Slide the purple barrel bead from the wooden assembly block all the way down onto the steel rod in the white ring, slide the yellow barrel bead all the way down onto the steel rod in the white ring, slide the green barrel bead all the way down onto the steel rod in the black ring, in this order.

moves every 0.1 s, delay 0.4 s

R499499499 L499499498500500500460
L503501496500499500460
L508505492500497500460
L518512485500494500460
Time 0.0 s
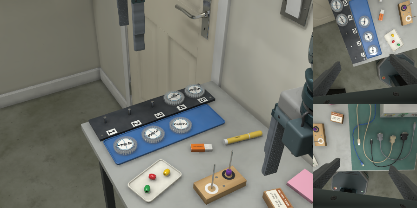C538 R550617334500600500532500405128e522561254 L482607452500600500533500405128e400554474

L529519477500491500460
L538526470500489500478
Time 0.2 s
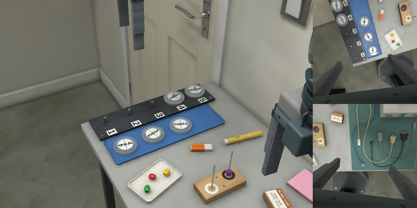C538 R550617334500600500532500405128e522561254 L482607452500600500533500405104e400554474

L544530466500487500500
L547533464501486499500e552499480
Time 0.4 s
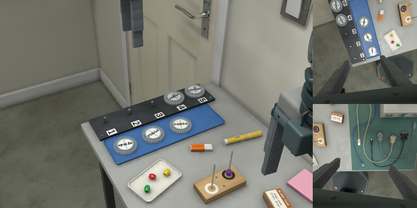C538 R550617334500600500532500405128e522561254 L483608451500600500534500406065e401554474

R499499498 L548534463501485499500
L548535462500485499500
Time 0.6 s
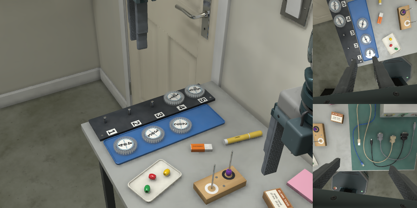C538 R550617334500600500532500405128e522561254 L488611448500600500539500408028e405553473

L547535462500485499500
L548536463500485499500
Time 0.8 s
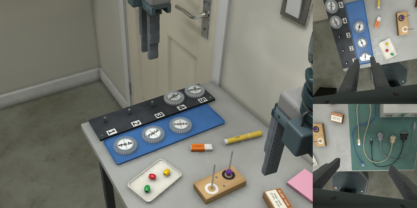C538 R550617334500600500532500405128e522561254 L495616443499600500545500411028e413553471

L548537463500485499500e554512469
L548537464500485499500
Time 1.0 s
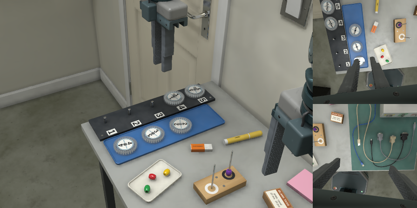C538 R550617334500600500532500405128e522561254 L505623436499600500554501416028e425553466

L547538464500485499500
L546538464500484499500
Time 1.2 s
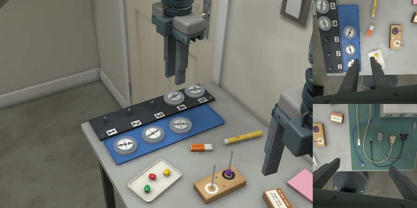C538 R550617334500600500532500405128e522561254 L512629430499600500561501421028e433555462

L546540464500485499500
L543540467500485499500
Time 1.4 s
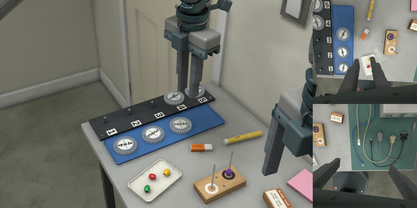C538 R550617334500600500532500405128e522561254 L518633426499600500566501425028e438556459

L540540470500486498500e542526462
L531536476500488498500
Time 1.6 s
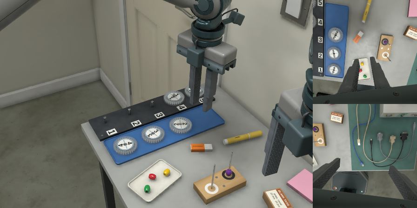C538 R550617334500600500532500405128e522561254 L525639420499600500572501430028e446558454

L521529483500491498500
L511519491
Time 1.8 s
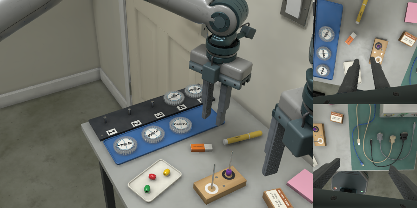C538 R550617334500600500532500405128e522561254 L533646415499600500577501437028e454562448

L505511496500497499500
hold
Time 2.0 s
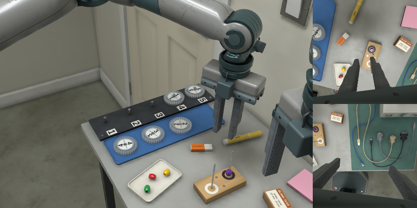C538 R550617334500600500532500405128e522561254 L540654409499600500583501444028e463567440

hold
hold
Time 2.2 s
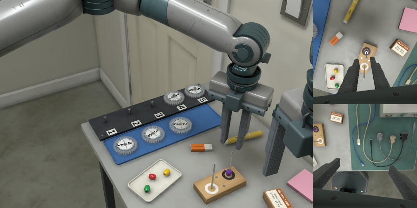C538 R550617334500600500532500405128e522561254 L543657407499600500585500447028e465569438

hold
hold
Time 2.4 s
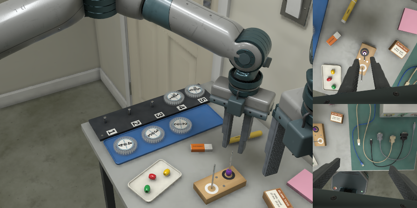C538 R550617334500600500532500405128e522561254 L544659407500600500585500448028e466570437

hold
L498498500
L497497500
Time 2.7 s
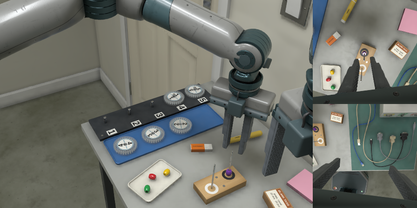C538 R550617334500600500532500405128e522561254 L544659407500600500586500448028e466571437

hold
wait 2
L499500499
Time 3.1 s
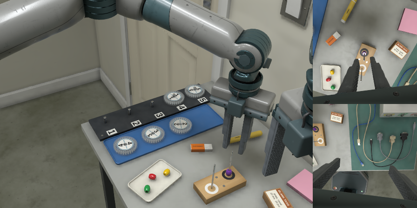C538 R550617334500600500532500405128e522561254 L544659407500600500586500448028e466571437

L499507500
L499516500
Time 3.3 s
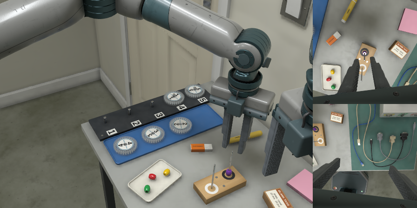C538 R550617334500600500532500405128e522561254 L543659407500600500586500448028e466570437

L498530500
L498541500501500500500
L498547500e509528494
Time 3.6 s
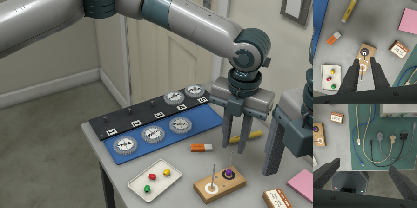C538 R550617334500600500532500405128e522561254 L543659407500600500586500448028e466570437

L499546500e508526493
L499537500
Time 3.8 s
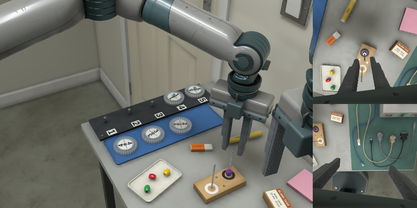C538 R550617334500600500532500405128e522561254 L543662407500600500586500448028e466571437

L499528500
L499518500
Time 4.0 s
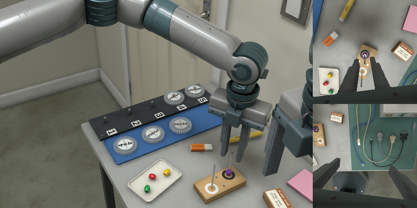C538 R550617334500600500532500405128e522561254 L543668407500600500586500448028e467575437

L499512500
hold
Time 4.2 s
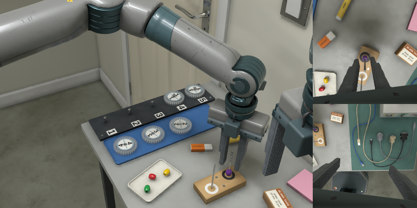C538 R550617334500600500532500405128e522561254 L543676407500600500586501448028e468579436

hold
hold
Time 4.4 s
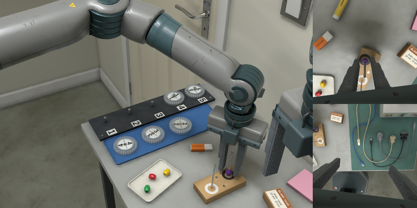C538 R550617334500600500532500405128e522561254 L543681407500600501586501448028e469583436

hold
L499499499500500500482
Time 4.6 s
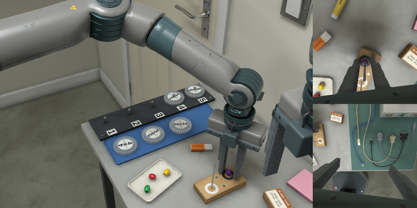C538 R550617334500600500532500405128e522561254 L543682407500600501586500448028e469583436

hold
hold
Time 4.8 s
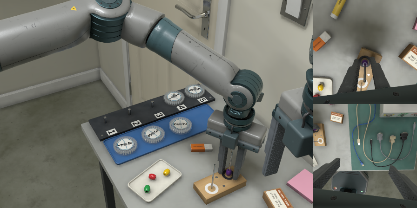C538 R550617334500600500532500405128e522561254 L543683407500600501586500448028e469584436

L499499500
L499498500
L499491500
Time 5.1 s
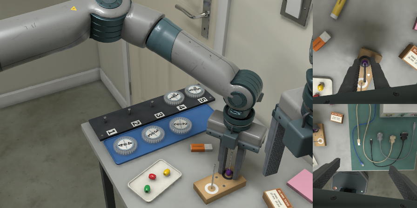C538 R550617334500600500532500405128e522561254 L543683407500600501586500448015e469584436

L498480500
L498465500
L498453500
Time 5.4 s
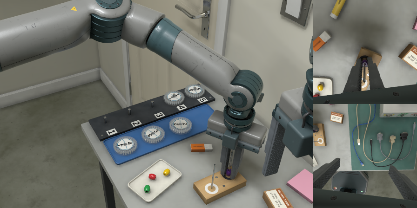C538 R550617334500600500532500405128e522561254 L543683407500600501586500448015e469584436

L499447499e497473499
L499448499e497474498
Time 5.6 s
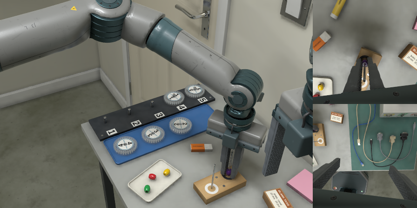C538 R550617334500600500532500405128e522561254 L543682407500600501586500448015e469584436

L499456499e498478497
L498466499e498484498
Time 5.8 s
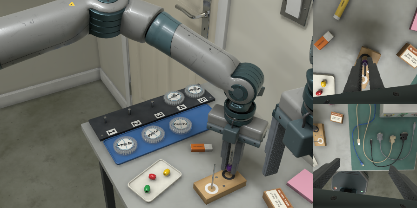C538 R550617334500600500532500405128e522561254 L543677407500600501586500448015e468581436

L493477495e498488499
L486485488e496490502
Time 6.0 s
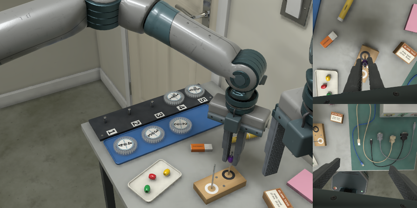C538 R550617334500600500532500405128e522561254 L543668407500600501586500448015e467577437

L475493479e494489504
L468497472
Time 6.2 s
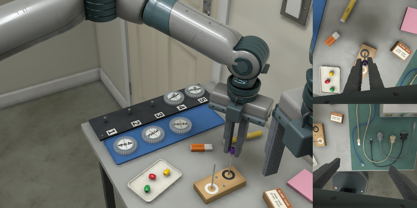C538 R550617334500600500532500405128e522561254 L543661407500600501586500448015e466572437

L468500472
L474502477
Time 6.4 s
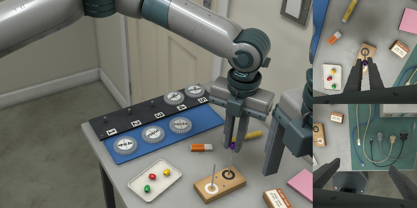C538 R550617334500600500532500405128e522560254 L542658406500600501586500448015e466570437

L484502486
hold
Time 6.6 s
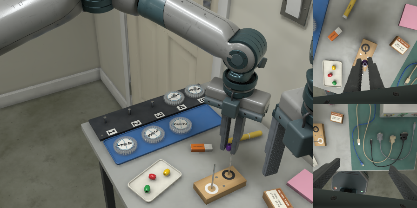C538 R550617334500600500532500405128e522561254 L539657403500600501586500448015e464568438

L496500497
hold
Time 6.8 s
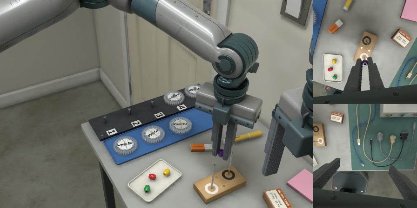C538 R550617334500600500532500405128e522561254 L534657398500600501586500448015e463565439

hold
hold
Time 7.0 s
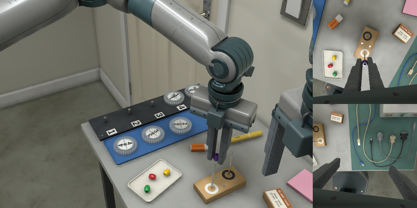C538 R550617334500600500532500405128e522561254 L531658396500600501586500448015e462565440

L499502500
L499505500
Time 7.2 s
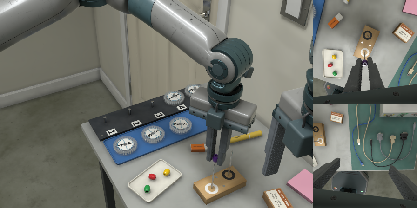C538 R550617334500600500532500405128e522561254 L531658396500600501586500448015e462565440

L499508500
L499509500
L499508500
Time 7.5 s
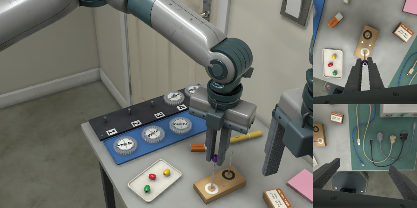C538 R550617334500600500532500405128e522561254 L531658396500600501586500448015e462565440

L499508500
hold
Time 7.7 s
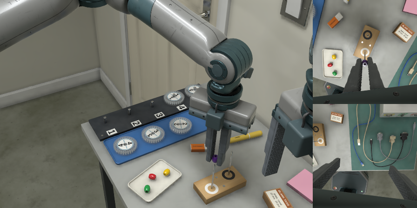C538 R550617334500600500532500405128e522561254 L531659396500600501586500448015e463566440

hold
hold
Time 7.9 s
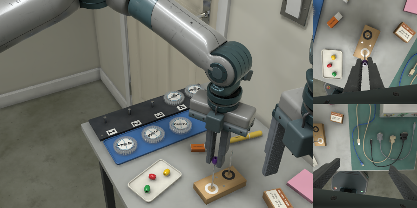C538 R550617334500600500532500405128e522561254 L531660396500600501586501448015e463567440

hold
L499506500
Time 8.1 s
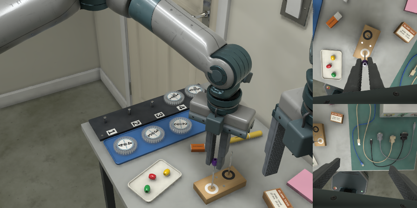C538 R550617334500600500532500405128e522561254 L531661396500600501586501448015e463567440

L499514500
L499526500
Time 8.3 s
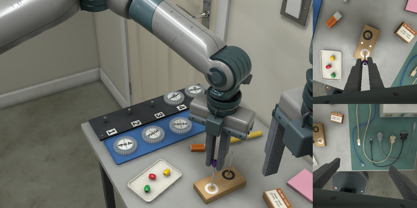C538 R550617334500600500532500405128e522561254 L531662396500600501586500448015e463568440

L499534499e506519497
L499540499
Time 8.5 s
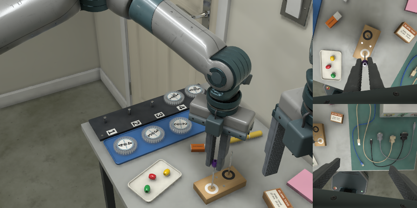C538 R550617334500600500532500405128e522561254 L531662396500600501586500448015e463568440

L499541499500500499500
L499535500
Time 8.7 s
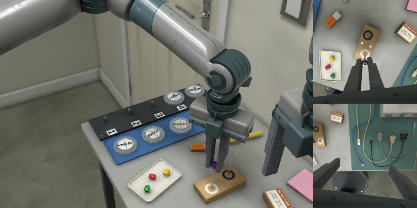C538 R550617334500600500532500405128e522561254 L531665396500600501586501448015e463569440

L499527500
L499516500
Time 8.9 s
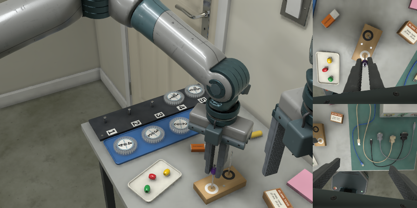C538 R550617334500600500532500405128e522561254 L531670396499600501586501448015e464571440

hold
hold
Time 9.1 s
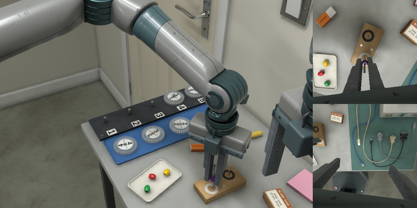C538 R550617334500600500532500405128e522561254 L531677396500600500586500448015e465575439

hold
hold
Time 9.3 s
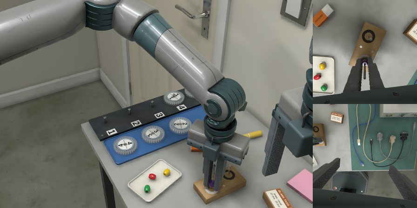C538 R550617334500600500532500405128e522561254 L531682396500600501586500448015e466578439

L499499500500500500510
L499499500500500500508
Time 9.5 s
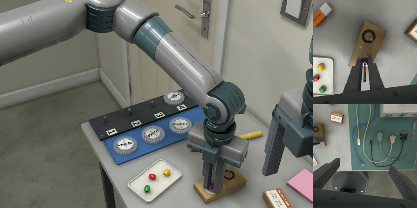C538 R550617334500600500532500405128e522561254 L531683396500600500586500448015e466579439

hold
hold
L497497498
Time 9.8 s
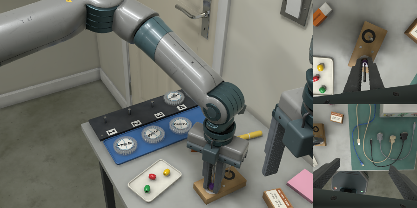C538 R550617334500600500532500405128e522561254 L531683396500600500586500448015e466579439

L495493495502500498500
L490487492505501497500
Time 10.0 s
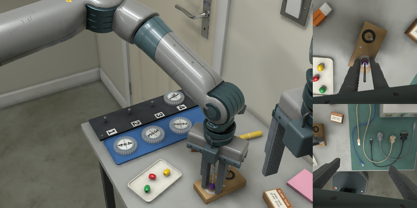C538 R550617334500600500532500405128e522561254 L531683396500600500586500448023e466580439

L485481490508501495500e501475493
L476478494511501494500e497467495
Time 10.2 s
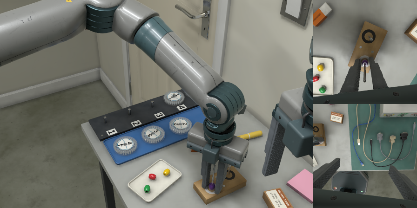C538 R550617334500600500532500405128e522561254 L531683396500600500586500448023e466580439

L466476506514502491500
L458481521516502490500e483472513
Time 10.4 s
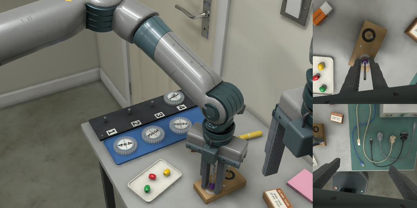C538 R550617334500600500532500405128e522561254 L530682395502600502586500448023e466578439

L454489536518502488500e478489524
L455500544519502488500e478512530
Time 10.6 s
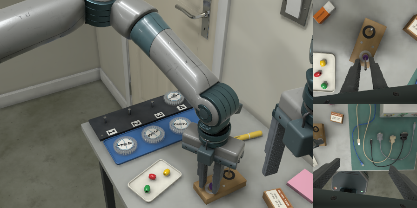C538 R550617334500600500532500405128e522561254 L528679393504600506585500448023e466576438

L459511545519502488500e481524529
L466516538517502489500e486534524
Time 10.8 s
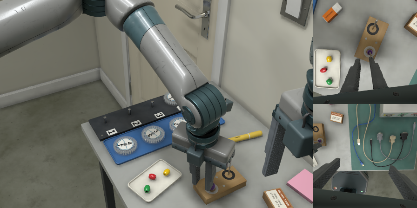C538 R550617334500600500532500405128e522561254 L523676394509599514585500447023e465569438

L475517527513502491500e491533517
L484513516509501494500e496526510
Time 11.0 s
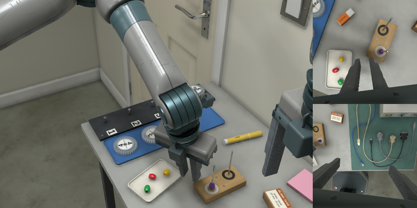C538 R550617334500600500532500405128e522561254 L514674402517595525584499446023e459566444

hold
hold
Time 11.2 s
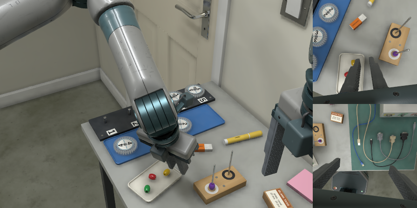C538 R550617334500600500532500405128e522561254 L509676407522592532583500445023e458568447

hold
hold
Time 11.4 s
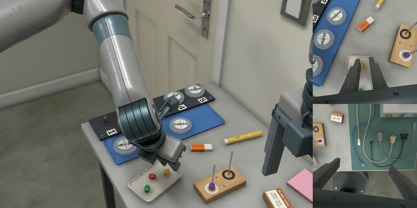C538 R550617334500600500532500405128e522561254 L506679412527588538583499444023e456574450

hold
L498505500e501509500
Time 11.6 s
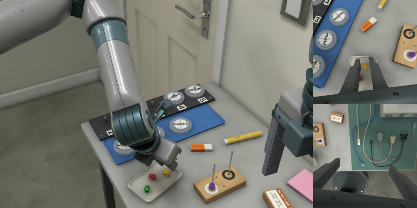C538 R550617334500600500532500405128e522561254 L505680413529587541583499444023e455577451

L498510500500499500500e501517501
L498514500e501524501
L499513500500499500500e500524502
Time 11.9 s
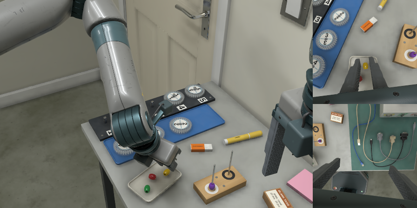C538 R550617334500600500532500405128e522561254 L504680413528587541583499444023e455577451

L499511500
L499509500
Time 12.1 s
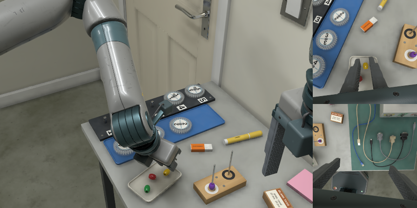C538 R550617334500600500532500405128e522561254 L504680413528587541583500444023e455577451

hold
hold
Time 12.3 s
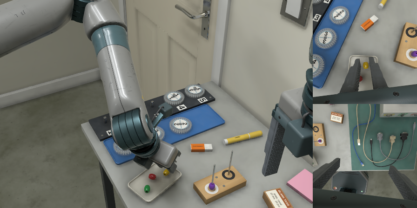C538 R550617334500600500532500405128e522561254 L504683413528587541583500444023e455581452

hold
hold
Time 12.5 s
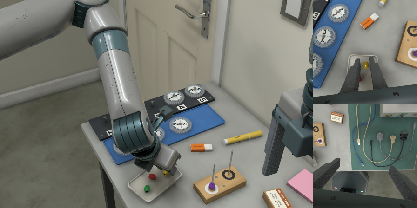C538 R550617334500600500532500405128e522561254 L504685413528587541583500445023e455584452

L499499499500500500487
hold
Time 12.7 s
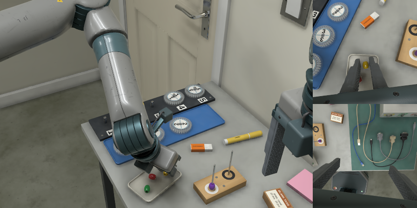C538 R550617334500600500532500405128e522561254 L504686413528587541583500445023e455585452

hold
hold
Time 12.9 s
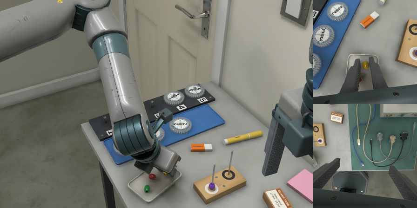C538 R550617334500600500532500405128e522561254 L504686413528587541583500445023e455585452

hold
L499495500499499501500
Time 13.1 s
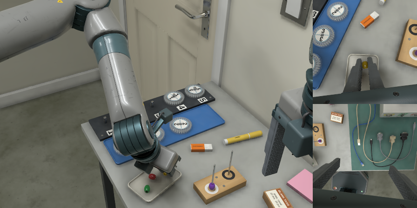C538 R550617334500600500532500405128e522561254 L504686413528587541583500445015e455585452

L499491500496498503500
L500485500492496505500
L500482499487494508500
L502479498484493510500
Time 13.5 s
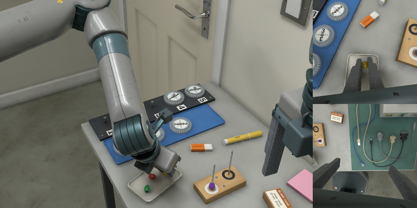C538 R550617334500600500532500405128e522561254 L504686413528587541583500445015e455585452

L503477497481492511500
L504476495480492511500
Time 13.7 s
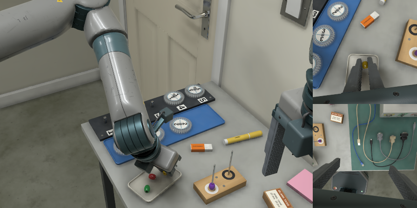C538 R550617334500600500532500405128e522561254 L504685413527587541584500445015e455585453

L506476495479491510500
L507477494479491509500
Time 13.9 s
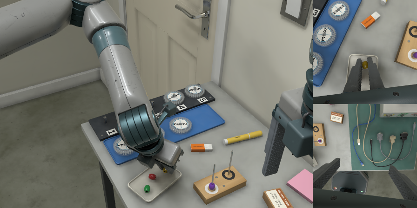C538 R550617334500600500532500405128e522561254 L504682413521592535586500448015e451582456

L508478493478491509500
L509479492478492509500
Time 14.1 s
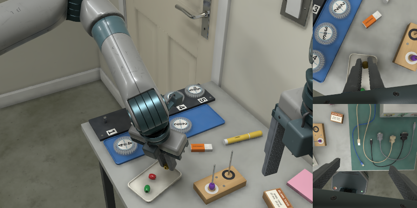C538 R550617334500600500532500405128e522561254 L505680413515595528587501451016e450581457

L511479491478492508500e494506505
L512480491478492508500e497509503
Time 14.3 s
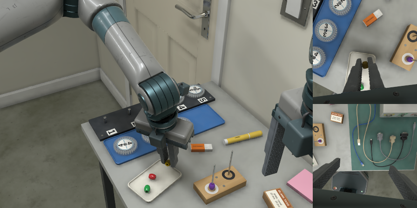C538 R550617334500600500532500405128e522561254 L505676412508598518589501455015e447579459

L513480490478491507500e500510501
L514481490478491507500
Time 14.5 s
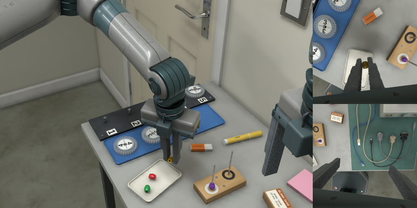C538 R550617334500600500532500405128e522561254 L507673411503600507592500460015e444579461

L515482489477491506500
L516484488477491505500
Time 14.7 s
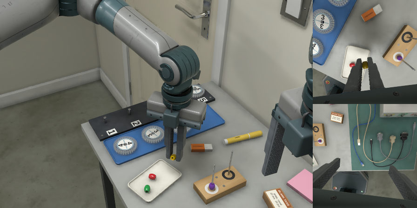C538 R550617334500600500532500405128e522561254 L508670410498600495593500464015e443580462

L516485488477492505500
L517487487477492504500
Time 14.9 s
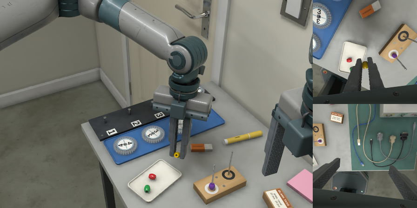C538 R550617334500600500532500405128e522561254 L511667409494598483595500468015e443581462

L518488487477492504500
L518489486477491504500
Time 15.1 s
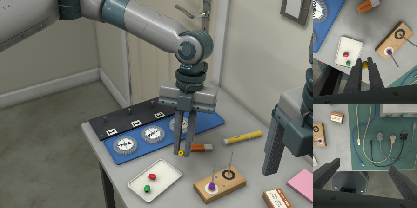C538 R550617334500600500532500405128e522561254 L514663407491594468597500474015e443585463

L519490486477491503500
L520492486477491503500
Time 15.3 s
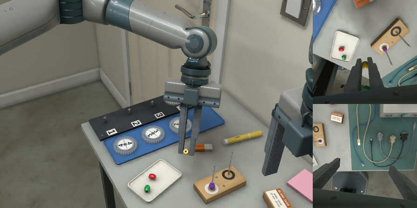C538 R550617334500600500532500405128e522561254 L516662405490591459597500477015e443587463

L520494486477491502500
L519497486478492502500
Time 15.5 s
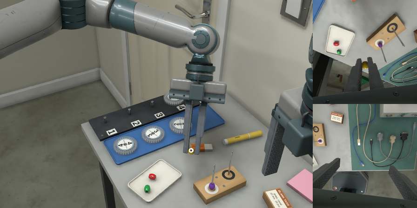C538 R550617334500600500532500405128e522561254 L518660403490584447598500481015e443591462

L518499487480492501500
L514500489484493500500
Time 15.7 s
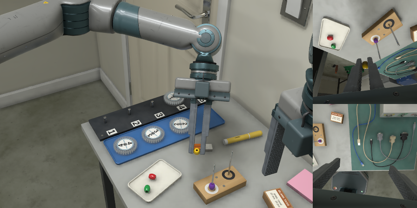C538 R550617334500600500532500405128e522561254 L522658401491577437599500486015e444595461

L511500492488495500500
hold
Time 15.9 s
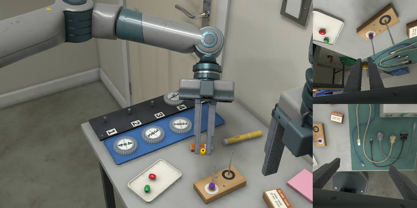C538 R550617334500600500532500405128e522561254 L525657399493568427600500491015e445599460

L502499497496499500500
L500499498
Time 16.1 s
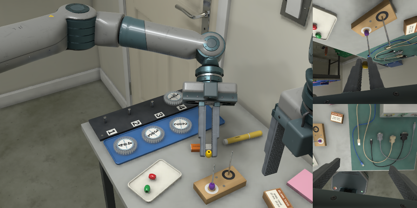C538 R550617334500600500532500405128e522561254 L528657397496559420600501495015e446604459

hold
hold
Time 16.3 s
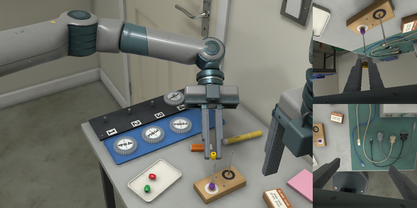C538 R550617334500600500532500405128e522561254 L530657396499553415600500498015e446608458

hold
hold
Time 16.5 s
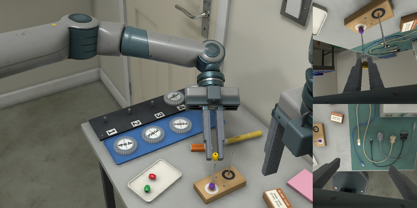C538 R550617334500600500532500405128e522561254 L531657396499551414600500499015e447609457

L499499498
hold
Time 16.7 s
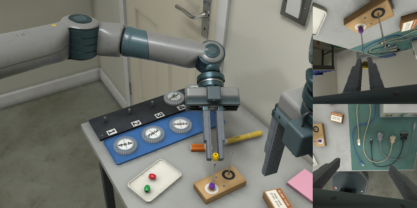C538 R550617334500600500532500405128e522561254 L531657396499550413600500499015e447609457

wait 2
L499502499
L499506499
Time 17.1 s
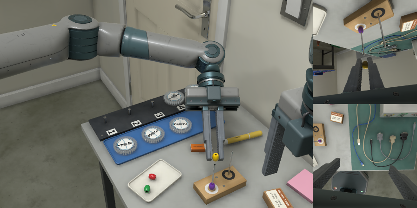C538 R550617334500600500532500405128e522561254 L531658395499550413600500499015e447610457

L499509499
L499510499
L499510499
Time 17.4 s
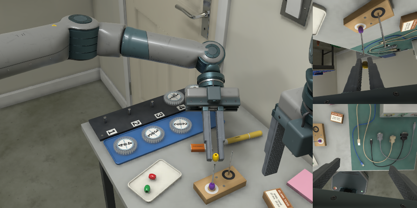C538 R550617334500600500532500405128e522561254 L531658395499550413600500499015e447610457

L499509499
L499506499
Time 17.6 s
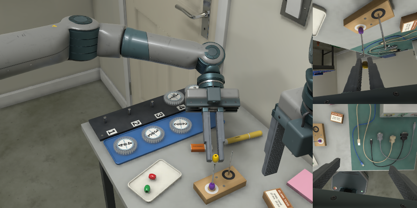C538 R550617334500600500532500405128e522561254 L531659395499550413600500499015e447610457

L499504499
hold
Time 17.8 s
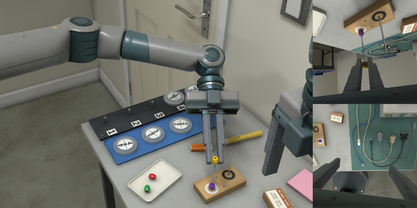C538 R550617334500600500532500405128e522561254 L531660395499550413600500499015e447611457

L499500499
hold
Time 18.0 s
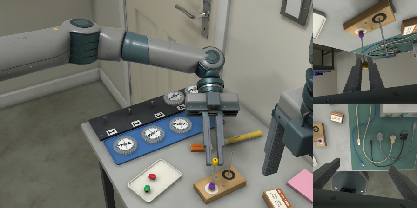C538 R550617334500600500532500405128e522561254 L531662395499550413600500499015e447612456

hold
L499505499
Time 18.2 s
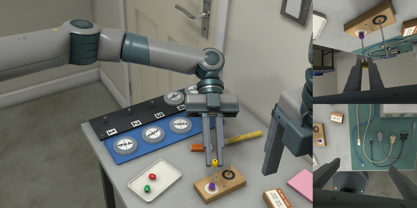C538 R550617334500600500532500405128e522561254 L531663395499550413600500499015e447612456

L499511499502500500500
L499515499506500500500
L499516500511499500500
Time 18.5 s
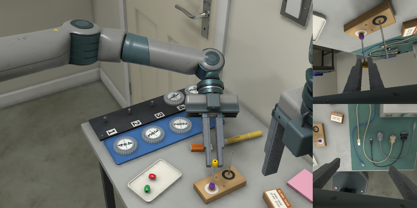C538 R550617334500600500532500405128e522561254 L531663395499550413600500499015e447613456

L499516500517500499500
L499517500521500499500
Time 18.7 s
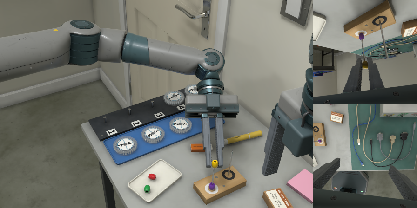C538 R550617334500600500532500405128e522561254 L531664395499550413600500499015e447613456

L499518500523500500500
L499518501523500500500e511475496
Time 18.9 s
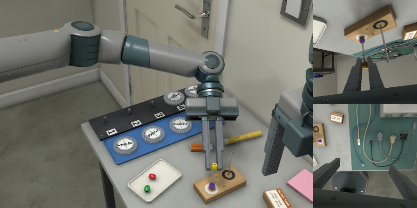C538 R550617334500600500532500405128e522561254 L531666395499552415600500499015e448613456

L499517501522500500500
L499516501520500499500
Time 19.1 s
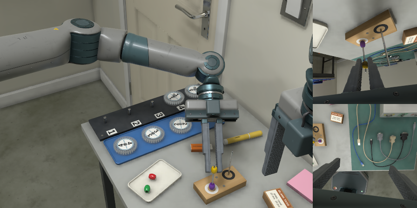C538 R550617334500600500532500405128e522561254 L531669395500560420600500500015e447612456

L499514500516500500500
L500511500511500500500
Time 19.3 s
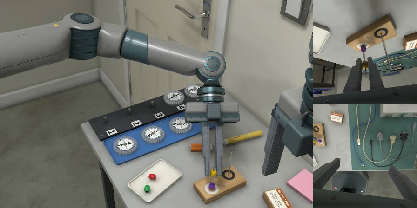C538 R550617334500600500532500405128e522561254 L531673396500572430600500500015e449607457

L499507500506500500500
hold
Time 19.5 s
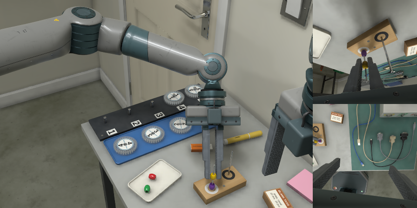C538 R550617334500600500532500405128e522561254 L531675396500577437600500500015e449604456

hold
hold
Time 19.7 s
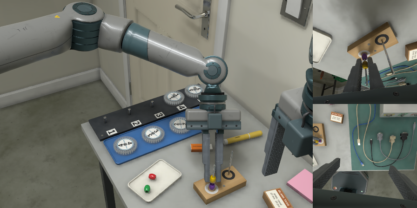C538 R550617334500600500532500405128e522561254 L531677396500583444600500500015e450601456

L499500499501500500510
L499499499500500500508
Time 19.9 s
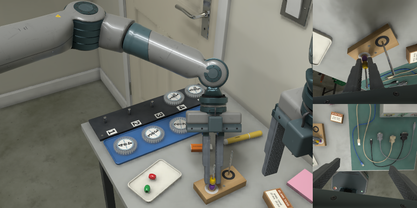C538 R550617334500600500532500405128e522561254 L531679396500585447600500500015e451600455

hold
L499498499500500500500
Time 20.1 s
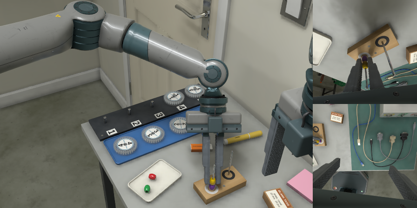C538 R550617334500600500532500405128e522561254 L531679396500585447600500500015e451600455

L499498500501500500500
L499495504504500500500
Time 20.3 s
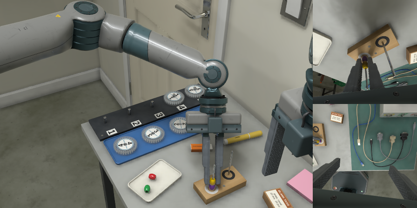C538 R550617334500600500532500405128e522561254 L531679396500585447600500500024e451600455

L498492508507500500500
L493486514513501500500
L487481519518501499500
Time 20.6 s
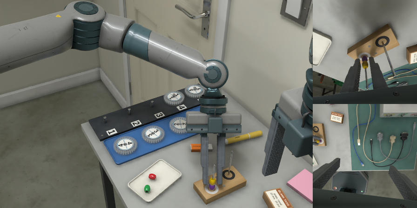C538 R550617334500600500532500405128e522561254 L531679396500585447600500500023e451600455

L478480518522502499500
L469482515525502499500
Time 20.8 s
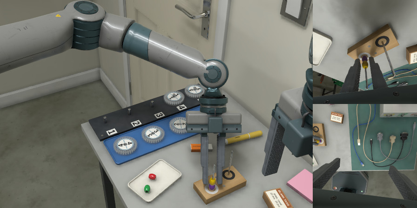C538 R550617334500600500532500405128e522561254 L531678397500586449600500499023e452599455

L463487508526502500500e498457499
L460492504526502500500e501458495
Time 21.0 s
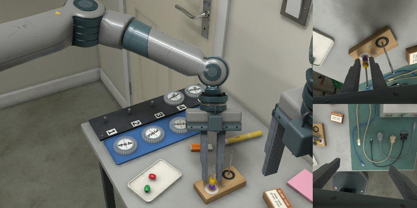C538 R550617334500600500532500405128e522561254 L531677398499588452600500499023e452597455

L459497499526502500500e507463489
L458501496527502499500
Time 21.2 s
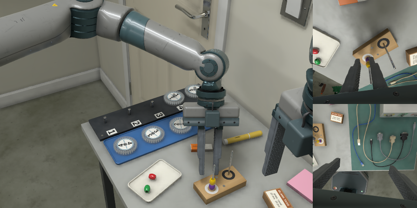C538 R550617334500600500532500405128e522561254 L528674401500593462600500499023e450591457

L458504494527502499500
L459506493527501499500
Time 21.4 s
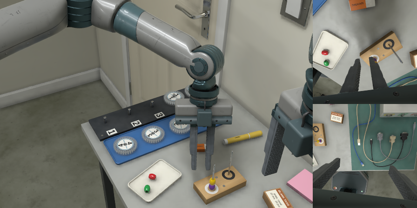C538 R550617334500600500532500405128e522561254 L523672403500597476600499497023e449584457

L460509492526501499500
L461512492526501499500
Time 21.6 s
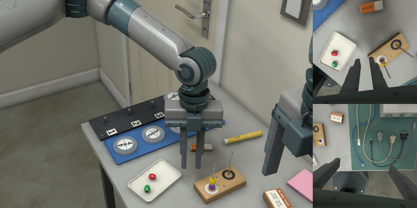C538 R550617334500600500532500405128e522561254 L515671403500600493600500496023e450575455

L463515493525502499500e535505461
L467516494524502499500e534519464
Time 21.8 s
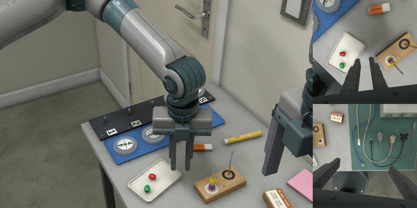C538 R550617334500600500532500405128e522561254 L508672402501600508600499495023e453571452

L474515496520502499500e528526471
L483511498515501499500e521526478
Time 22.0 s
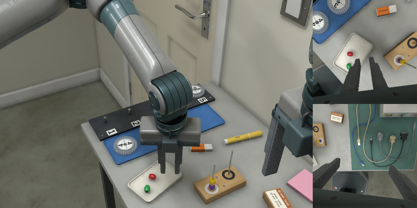C538 R550617334500600500532500405128e522561254 L504673401501598519600500495023e455570449

L490507499e512518487
Le506511493
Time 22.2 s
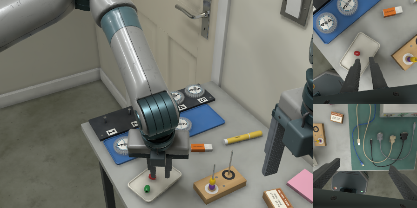C538 R550617334500600500532500405128e522561254 L498676400502595532600500494023e461569443

hold
hold
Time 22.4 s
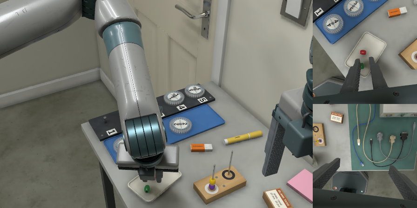C538 R550617334500600500532500405128e522561254 L492679399504589545600500492023e467575437

hold
L499499500
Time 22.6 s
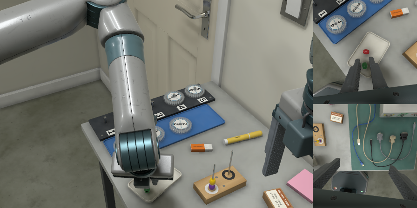C538 R550617334500600500532500405128e522561254 L491680399504587549600500492023e468577435

hold
hold
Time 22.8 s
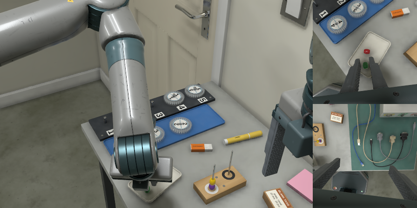C538 R550617334500600500532500405128e522561254 L491680399504587550600500492023e468577435

L499500501
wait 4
L499504500500501500500e500509502
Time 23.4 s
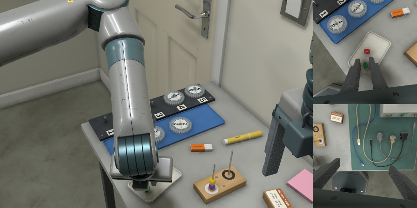C538 R550617334500600500532500405128e522561254 L491680399504587550600500492023e468577435

L498509500500502500500e499515505
L498513500500503500500e499522505
L499513501e498524506
L499511500
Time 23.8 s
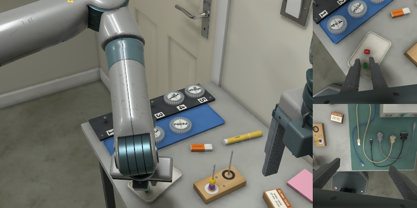C538 R550617334500600500532500405128e522561254 L491681400504587550600500492023e468577435

L499509500
hold
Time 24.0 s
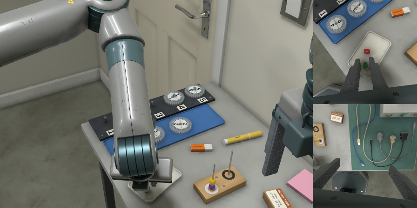C538 R550617334500600500532500405128e522561254 L491682400504587550600500492023e468579436

hold
hold
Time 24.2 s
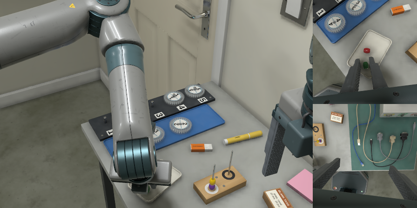C538 R550617334500600500532500405128e522561254 L491684400505587550600500490023e468583437

hold
L499499500500500500487
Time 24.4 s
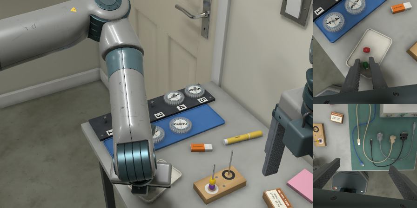C538 R550617334500600500532500405128e522560254 L491686400505587550599500490023e468585437

hold
hold
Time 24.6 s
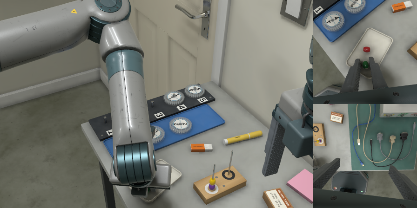C538 R550617334500600500532500405128e522560254 L491686400505587550599500490023e468586437

hold
L500496500499500500500
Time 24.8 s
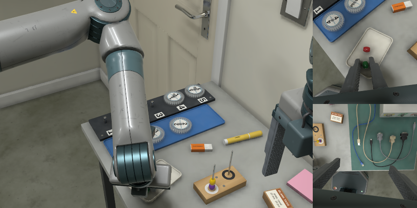C538 R550617334500600500532500405128e522560254 L491686400505587550599500490018e468586437

L500491500497499500500
L502484500492498500500
L504477501486496501500
L508473502481494501500
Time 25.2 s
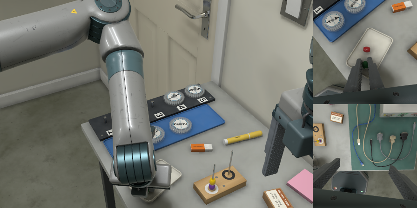C538 R550617334500600500532500405128e522560254 L491686400505587550599500490015e468586437

L513471502477493501500
L517471502476493501500
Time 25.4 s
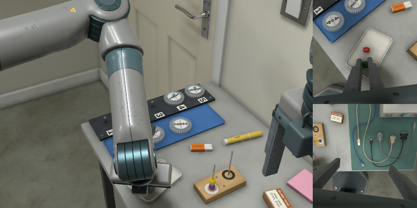C538 R550617334500600500532500405128e522560254 L491685400505587548599500490015e467585438

L521472503475493500500
L524474503475493500500
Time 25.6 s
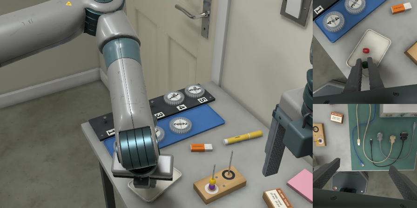C538 R550617334500600500532500405128e522560254 L492681400503592539600500493015e462582445

L526476504475493499500
L528478504475493498500e473507522
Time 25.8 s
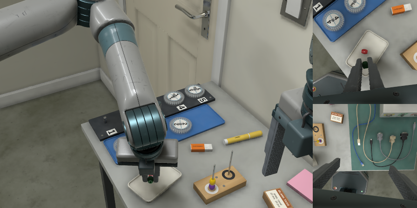C538 R550617334500600500532500405128e522560254 L494676400501596527600500497015e456580451

L529480504475493498500
L530481504474493497500
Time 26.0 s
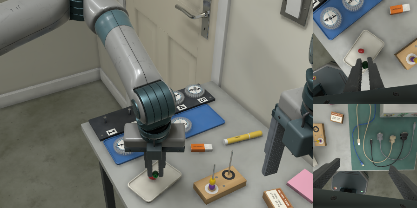C538 R550617334500600500532500405128e522560254 L497673401500598517600500500015e453580454

L531483504474493497500
L532484504475493496500
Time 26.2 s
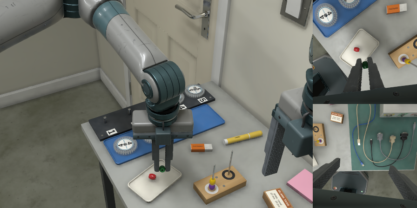C538 R550617334500600500532500405128e522560254 L501669401499600504600501504015e447580459

L533486504475492496500
L533487504475492495500
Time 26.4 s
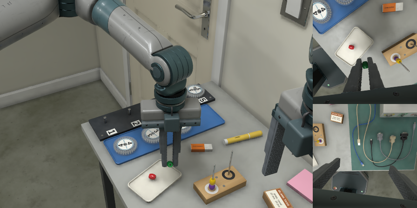C538 R550617334500600500532500405128e522560254 L506666402500600490600501507015e443581462

L534488504475492495500
L534489504475493494500
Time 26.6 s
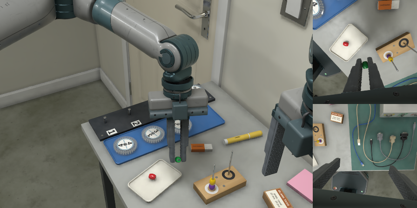C538 R550617334500600500532500405128e522560254 L511664403502597476599501511015e440584465

L534490504476493494500
L535492504476492493500
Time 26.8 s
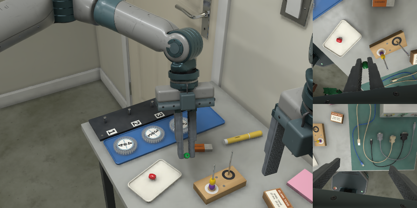C538 R550617334500600500532500405128e522560254 L516662403505593463599501515015e438587466

L535493503476492493500
L535494503476492493500
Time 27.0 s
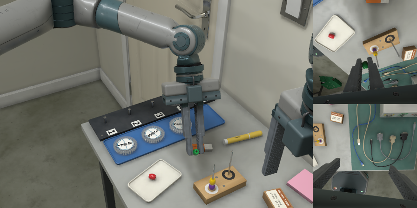C538 R550617334500600500532500405128e522560254 L523660404510585448598500520015e436594467

L534496503477493493500e510534488
L530498502480494493500e509529488
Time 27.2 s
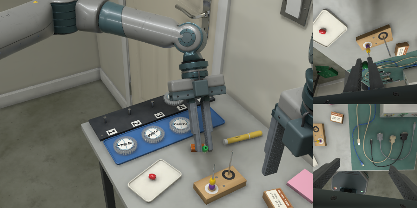C538 R550617334500600500532500405128e522560254 L527659405513579441597500522015e436596467

L523500502485495494500e509525489
R499499499 L515500501490496496500
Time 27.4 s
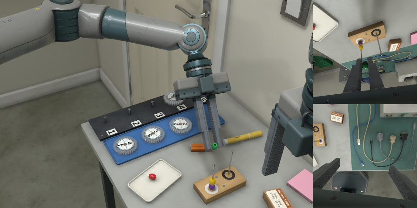C538 R550617334500600500532500405128e522560254 L533658405519570431596500527015e436601467

hold
hold
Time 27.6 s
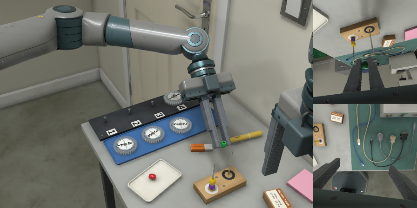C538 R550617334500600500532500405128e522560254 L538657406524560424595500530015e437606465

hold
hold
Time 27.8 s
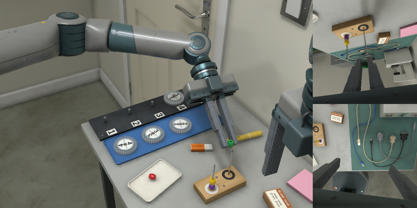C538 R550617334500600500532500405128e522561254 L542657407527553420595500532015e438610464

hold
hold
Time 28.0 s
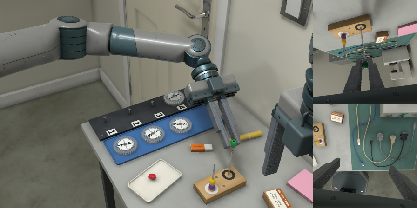C538 R550617334500600500532500405128e522561254 L543657407529550419594500534015e438613463

hold
L499498498
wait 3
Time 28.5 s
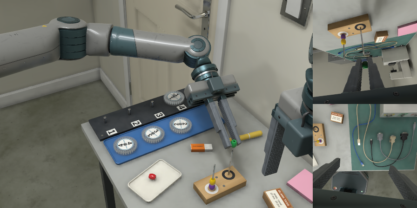C538 R550617334500600500532500405128e522561254 L543658407529550419594500534015e438613463

L499502499
L499506499
L499509499
L499510499
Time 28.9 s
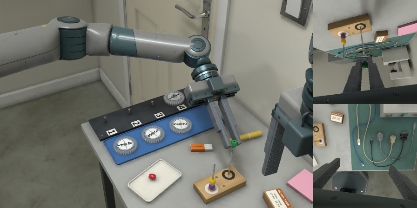C538 R550617334500600500532500405128e522561254 L543657406529550419594500534015e438613463

L500510499
L499509499
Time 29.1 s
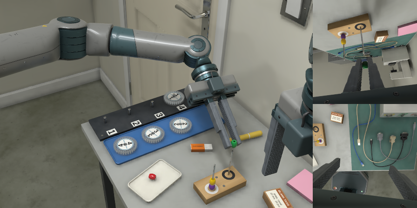C538 R550617334500600500532500405128e522561254 L543658406529550419594500534015e438613463

L499507499
hold
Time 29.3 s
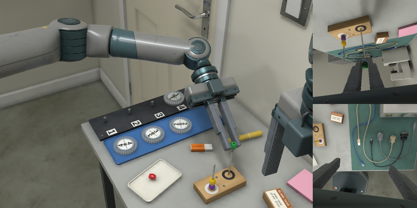C538 R550617334500600500532500405128e522561254 L543660406529550419594500534015e439614462

hold
hold
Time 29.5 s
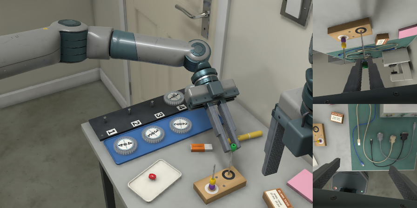C538 R550617334500600500532500405128e522561254 L543661406529550419594500534015e439615462

L499500499
L498497500
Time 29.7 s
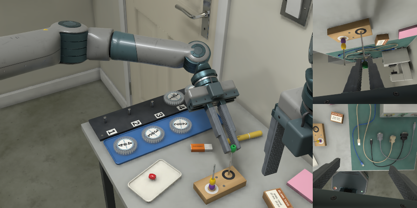C538 R550617334500600500532500405128e522561254 L543661406530550418594500534015e439616462

hold
L498498499
L499501499
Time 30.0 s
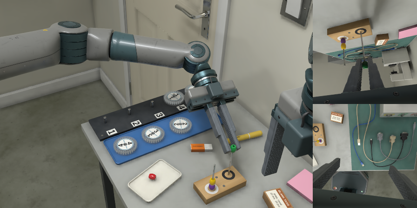C538 R550617334500600500532500405128e522561254 L543661406530549418594500534015e439616462

L499504499
hold
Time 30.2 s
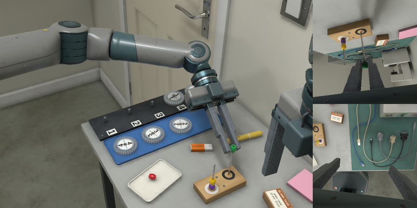C538 R550617334500600500532500405128e522561254 L543662407529550419594500534015e439616462

hold
hold
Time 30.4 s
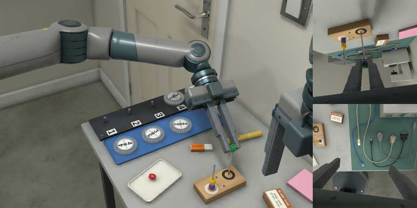C538 R550617334500600500532500405128e522561254 L543661407529550419594500534015e439615462

hold
L499505498
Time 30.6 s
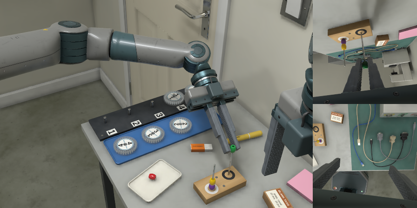C538 R550617334500600500532500405128e522561254 L543662407529550419594500534015e439616462

L499511499502500500500
L499516499507500502500
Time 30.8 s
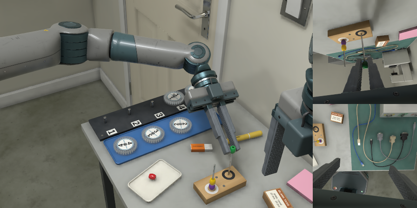C538 R550617334500600500532500405128e522561254 L543663407529550419594500534015e439616462

L499516500512500504500
L499515499518500506500e513477497
L499515500521500508500
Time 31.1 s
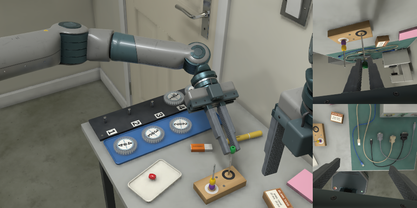C538 R550617334500600500532500405128e522561254 L543663407529550419594500534015e439616462

L499515500523500508500
L499516500524500509500
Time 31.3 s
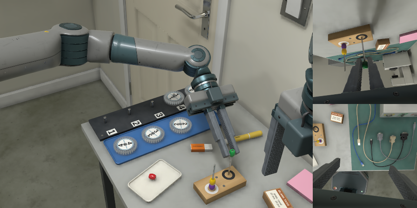C538 R550617334500600500532500405128e522561254 L543666407529553420594500534015e439617461

L499515501524500509500
L499515501524500509500
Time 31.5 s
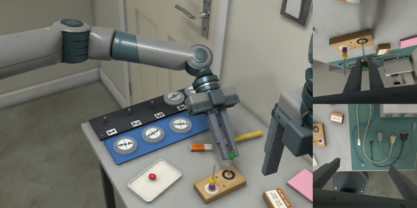C538 R550617334500600500532500405128e522561254 L543669407526564428594500534015e441612461

L499516501524500508500
L499515501524500508500
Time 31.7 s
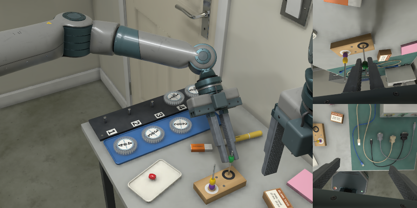C538 R550617334500600500532500405128e522561254 L543671407524571434594500534015e442609461

L499515501523500508500e529478475
L499513500521500507500e528479474
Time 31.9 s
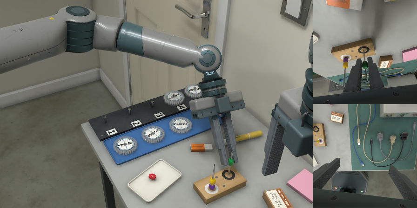C538 R550617334500600500532500405128e522561254 L543674407520580444594500534015e445605459

L499511501517500506500e523485477
L499508501513500504500
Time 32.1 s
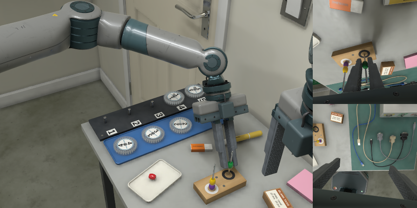C538 R550617334500600500532500405128e522561254 L543677407516587454594500534015e449601457

L499506500
L499503500504500501500
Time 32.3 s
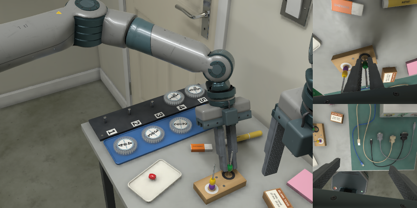C538 R550617334500600500532500405128e522561254 L543679408512593465594500534015e453597454

hold
hold
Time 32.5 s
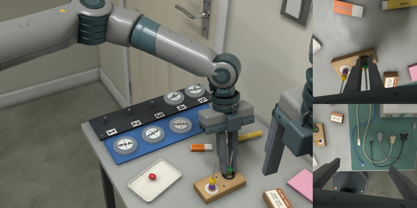C538 R550617334500600500532500405128e522560254 L543681408509596474594500534015e457594450

hold
hold
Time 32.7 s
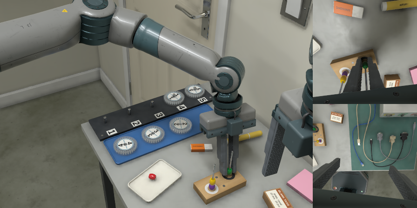C538 R550617334500600500532500405128e522561254 L543682408508597478594500534015e459593448

hold
L499500500
hold
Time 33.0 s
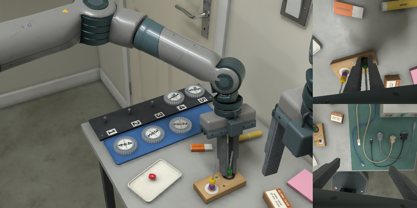C538 R550617334500600500532500405128e522561254 L543682408508597479594500534015e459593448

hold
hold
L499499500500500500519
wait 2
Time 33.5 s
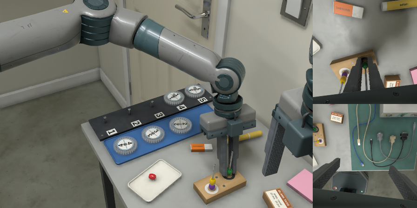C538 R550617334500600500532500405128e522561254 L543683408508597479594500534015e459593448

hold
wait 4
L499498500
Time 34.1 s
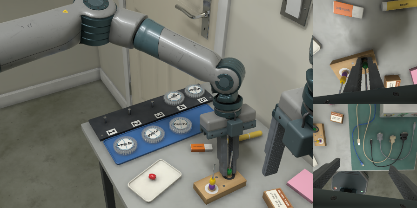C538 R550617334500600500532500405128e522561254 L543683408508597479594500534015e459593448

L499492500
L498483501
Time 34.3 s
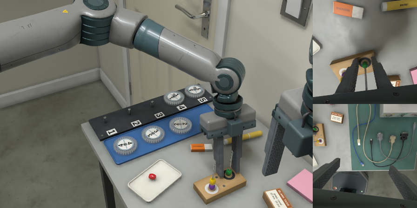C538 R550617334500600500532500405128e522561254 L543683408508597479594500534034e459593448

L498470502
L497458504
L496447505
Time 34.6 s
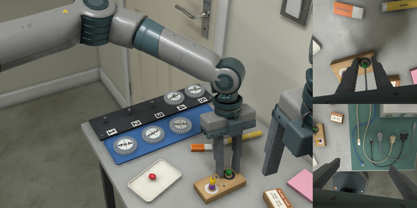C538 R550617334500600500532500405128e522561254 L543683408507597479594500534034e459593448

L496439506e495468503
L496437506
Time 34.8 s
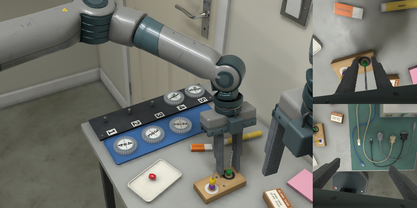C538 R550617334500600500532500405128e522561254 L543680408508597479594500534034e459592448

L496440505
L497452504
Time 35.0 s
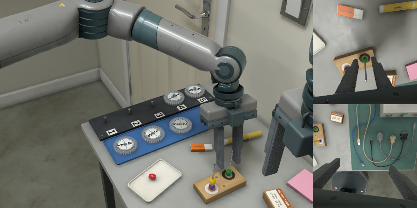C538 R550617334500600500532500405128e522561254 L543674409508597479594500534034e458589449

L498465503
L498479502
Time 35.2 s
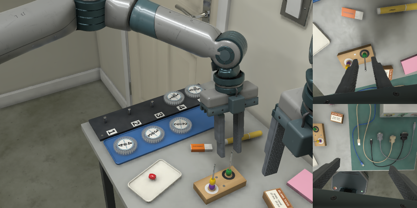C538 R550617334500600500532500405128e522561254 L542664410508597479594500534034e457585450

hold
hold
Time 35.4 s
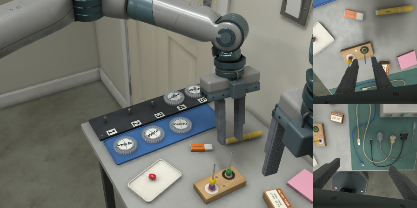C538 R550617334500600500532500405128e522561254 L542655411508597479594500534034e456579451

hold
hold
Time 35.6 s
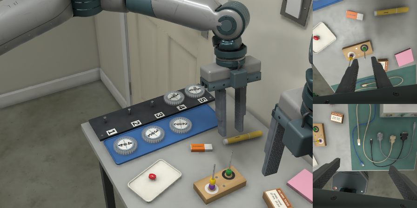C538 R550617334500600500532500405128e522561254 L542650412508597479594500534034e455576451

hold
hold
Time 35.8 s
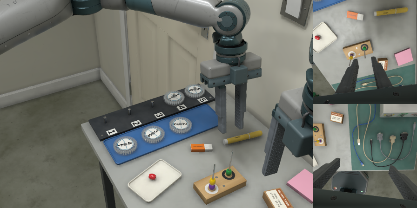C538 R550617334500600500532500405128e522561254 L541648412508597479594500534034e455575451

hold
hold
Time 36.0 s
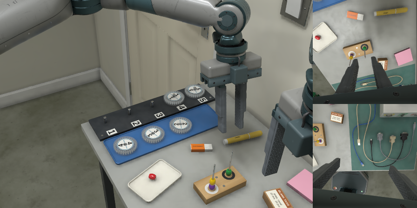C538 R550617334500600500532500405128e522561254 L541648412508597479594500534034e455575451

hold
hold
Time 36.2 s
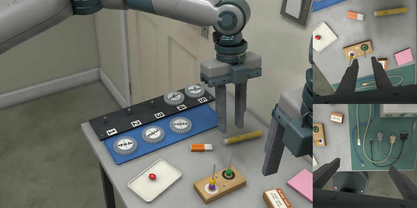C538 R550617334500600500532500405128e522561254 L541648412508597479594500534034e455575451

hold
hold
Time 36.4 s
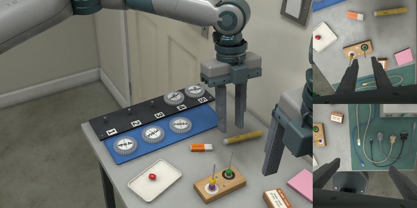C538 R550617334500600500532500405128e522561254 L541648412508597479594500534034e455575451

hold
hold
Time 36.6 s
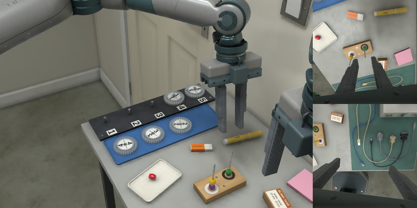C538 R550617334500600500532500405128e522561254 L541648412508597479594500534034e455575451

done
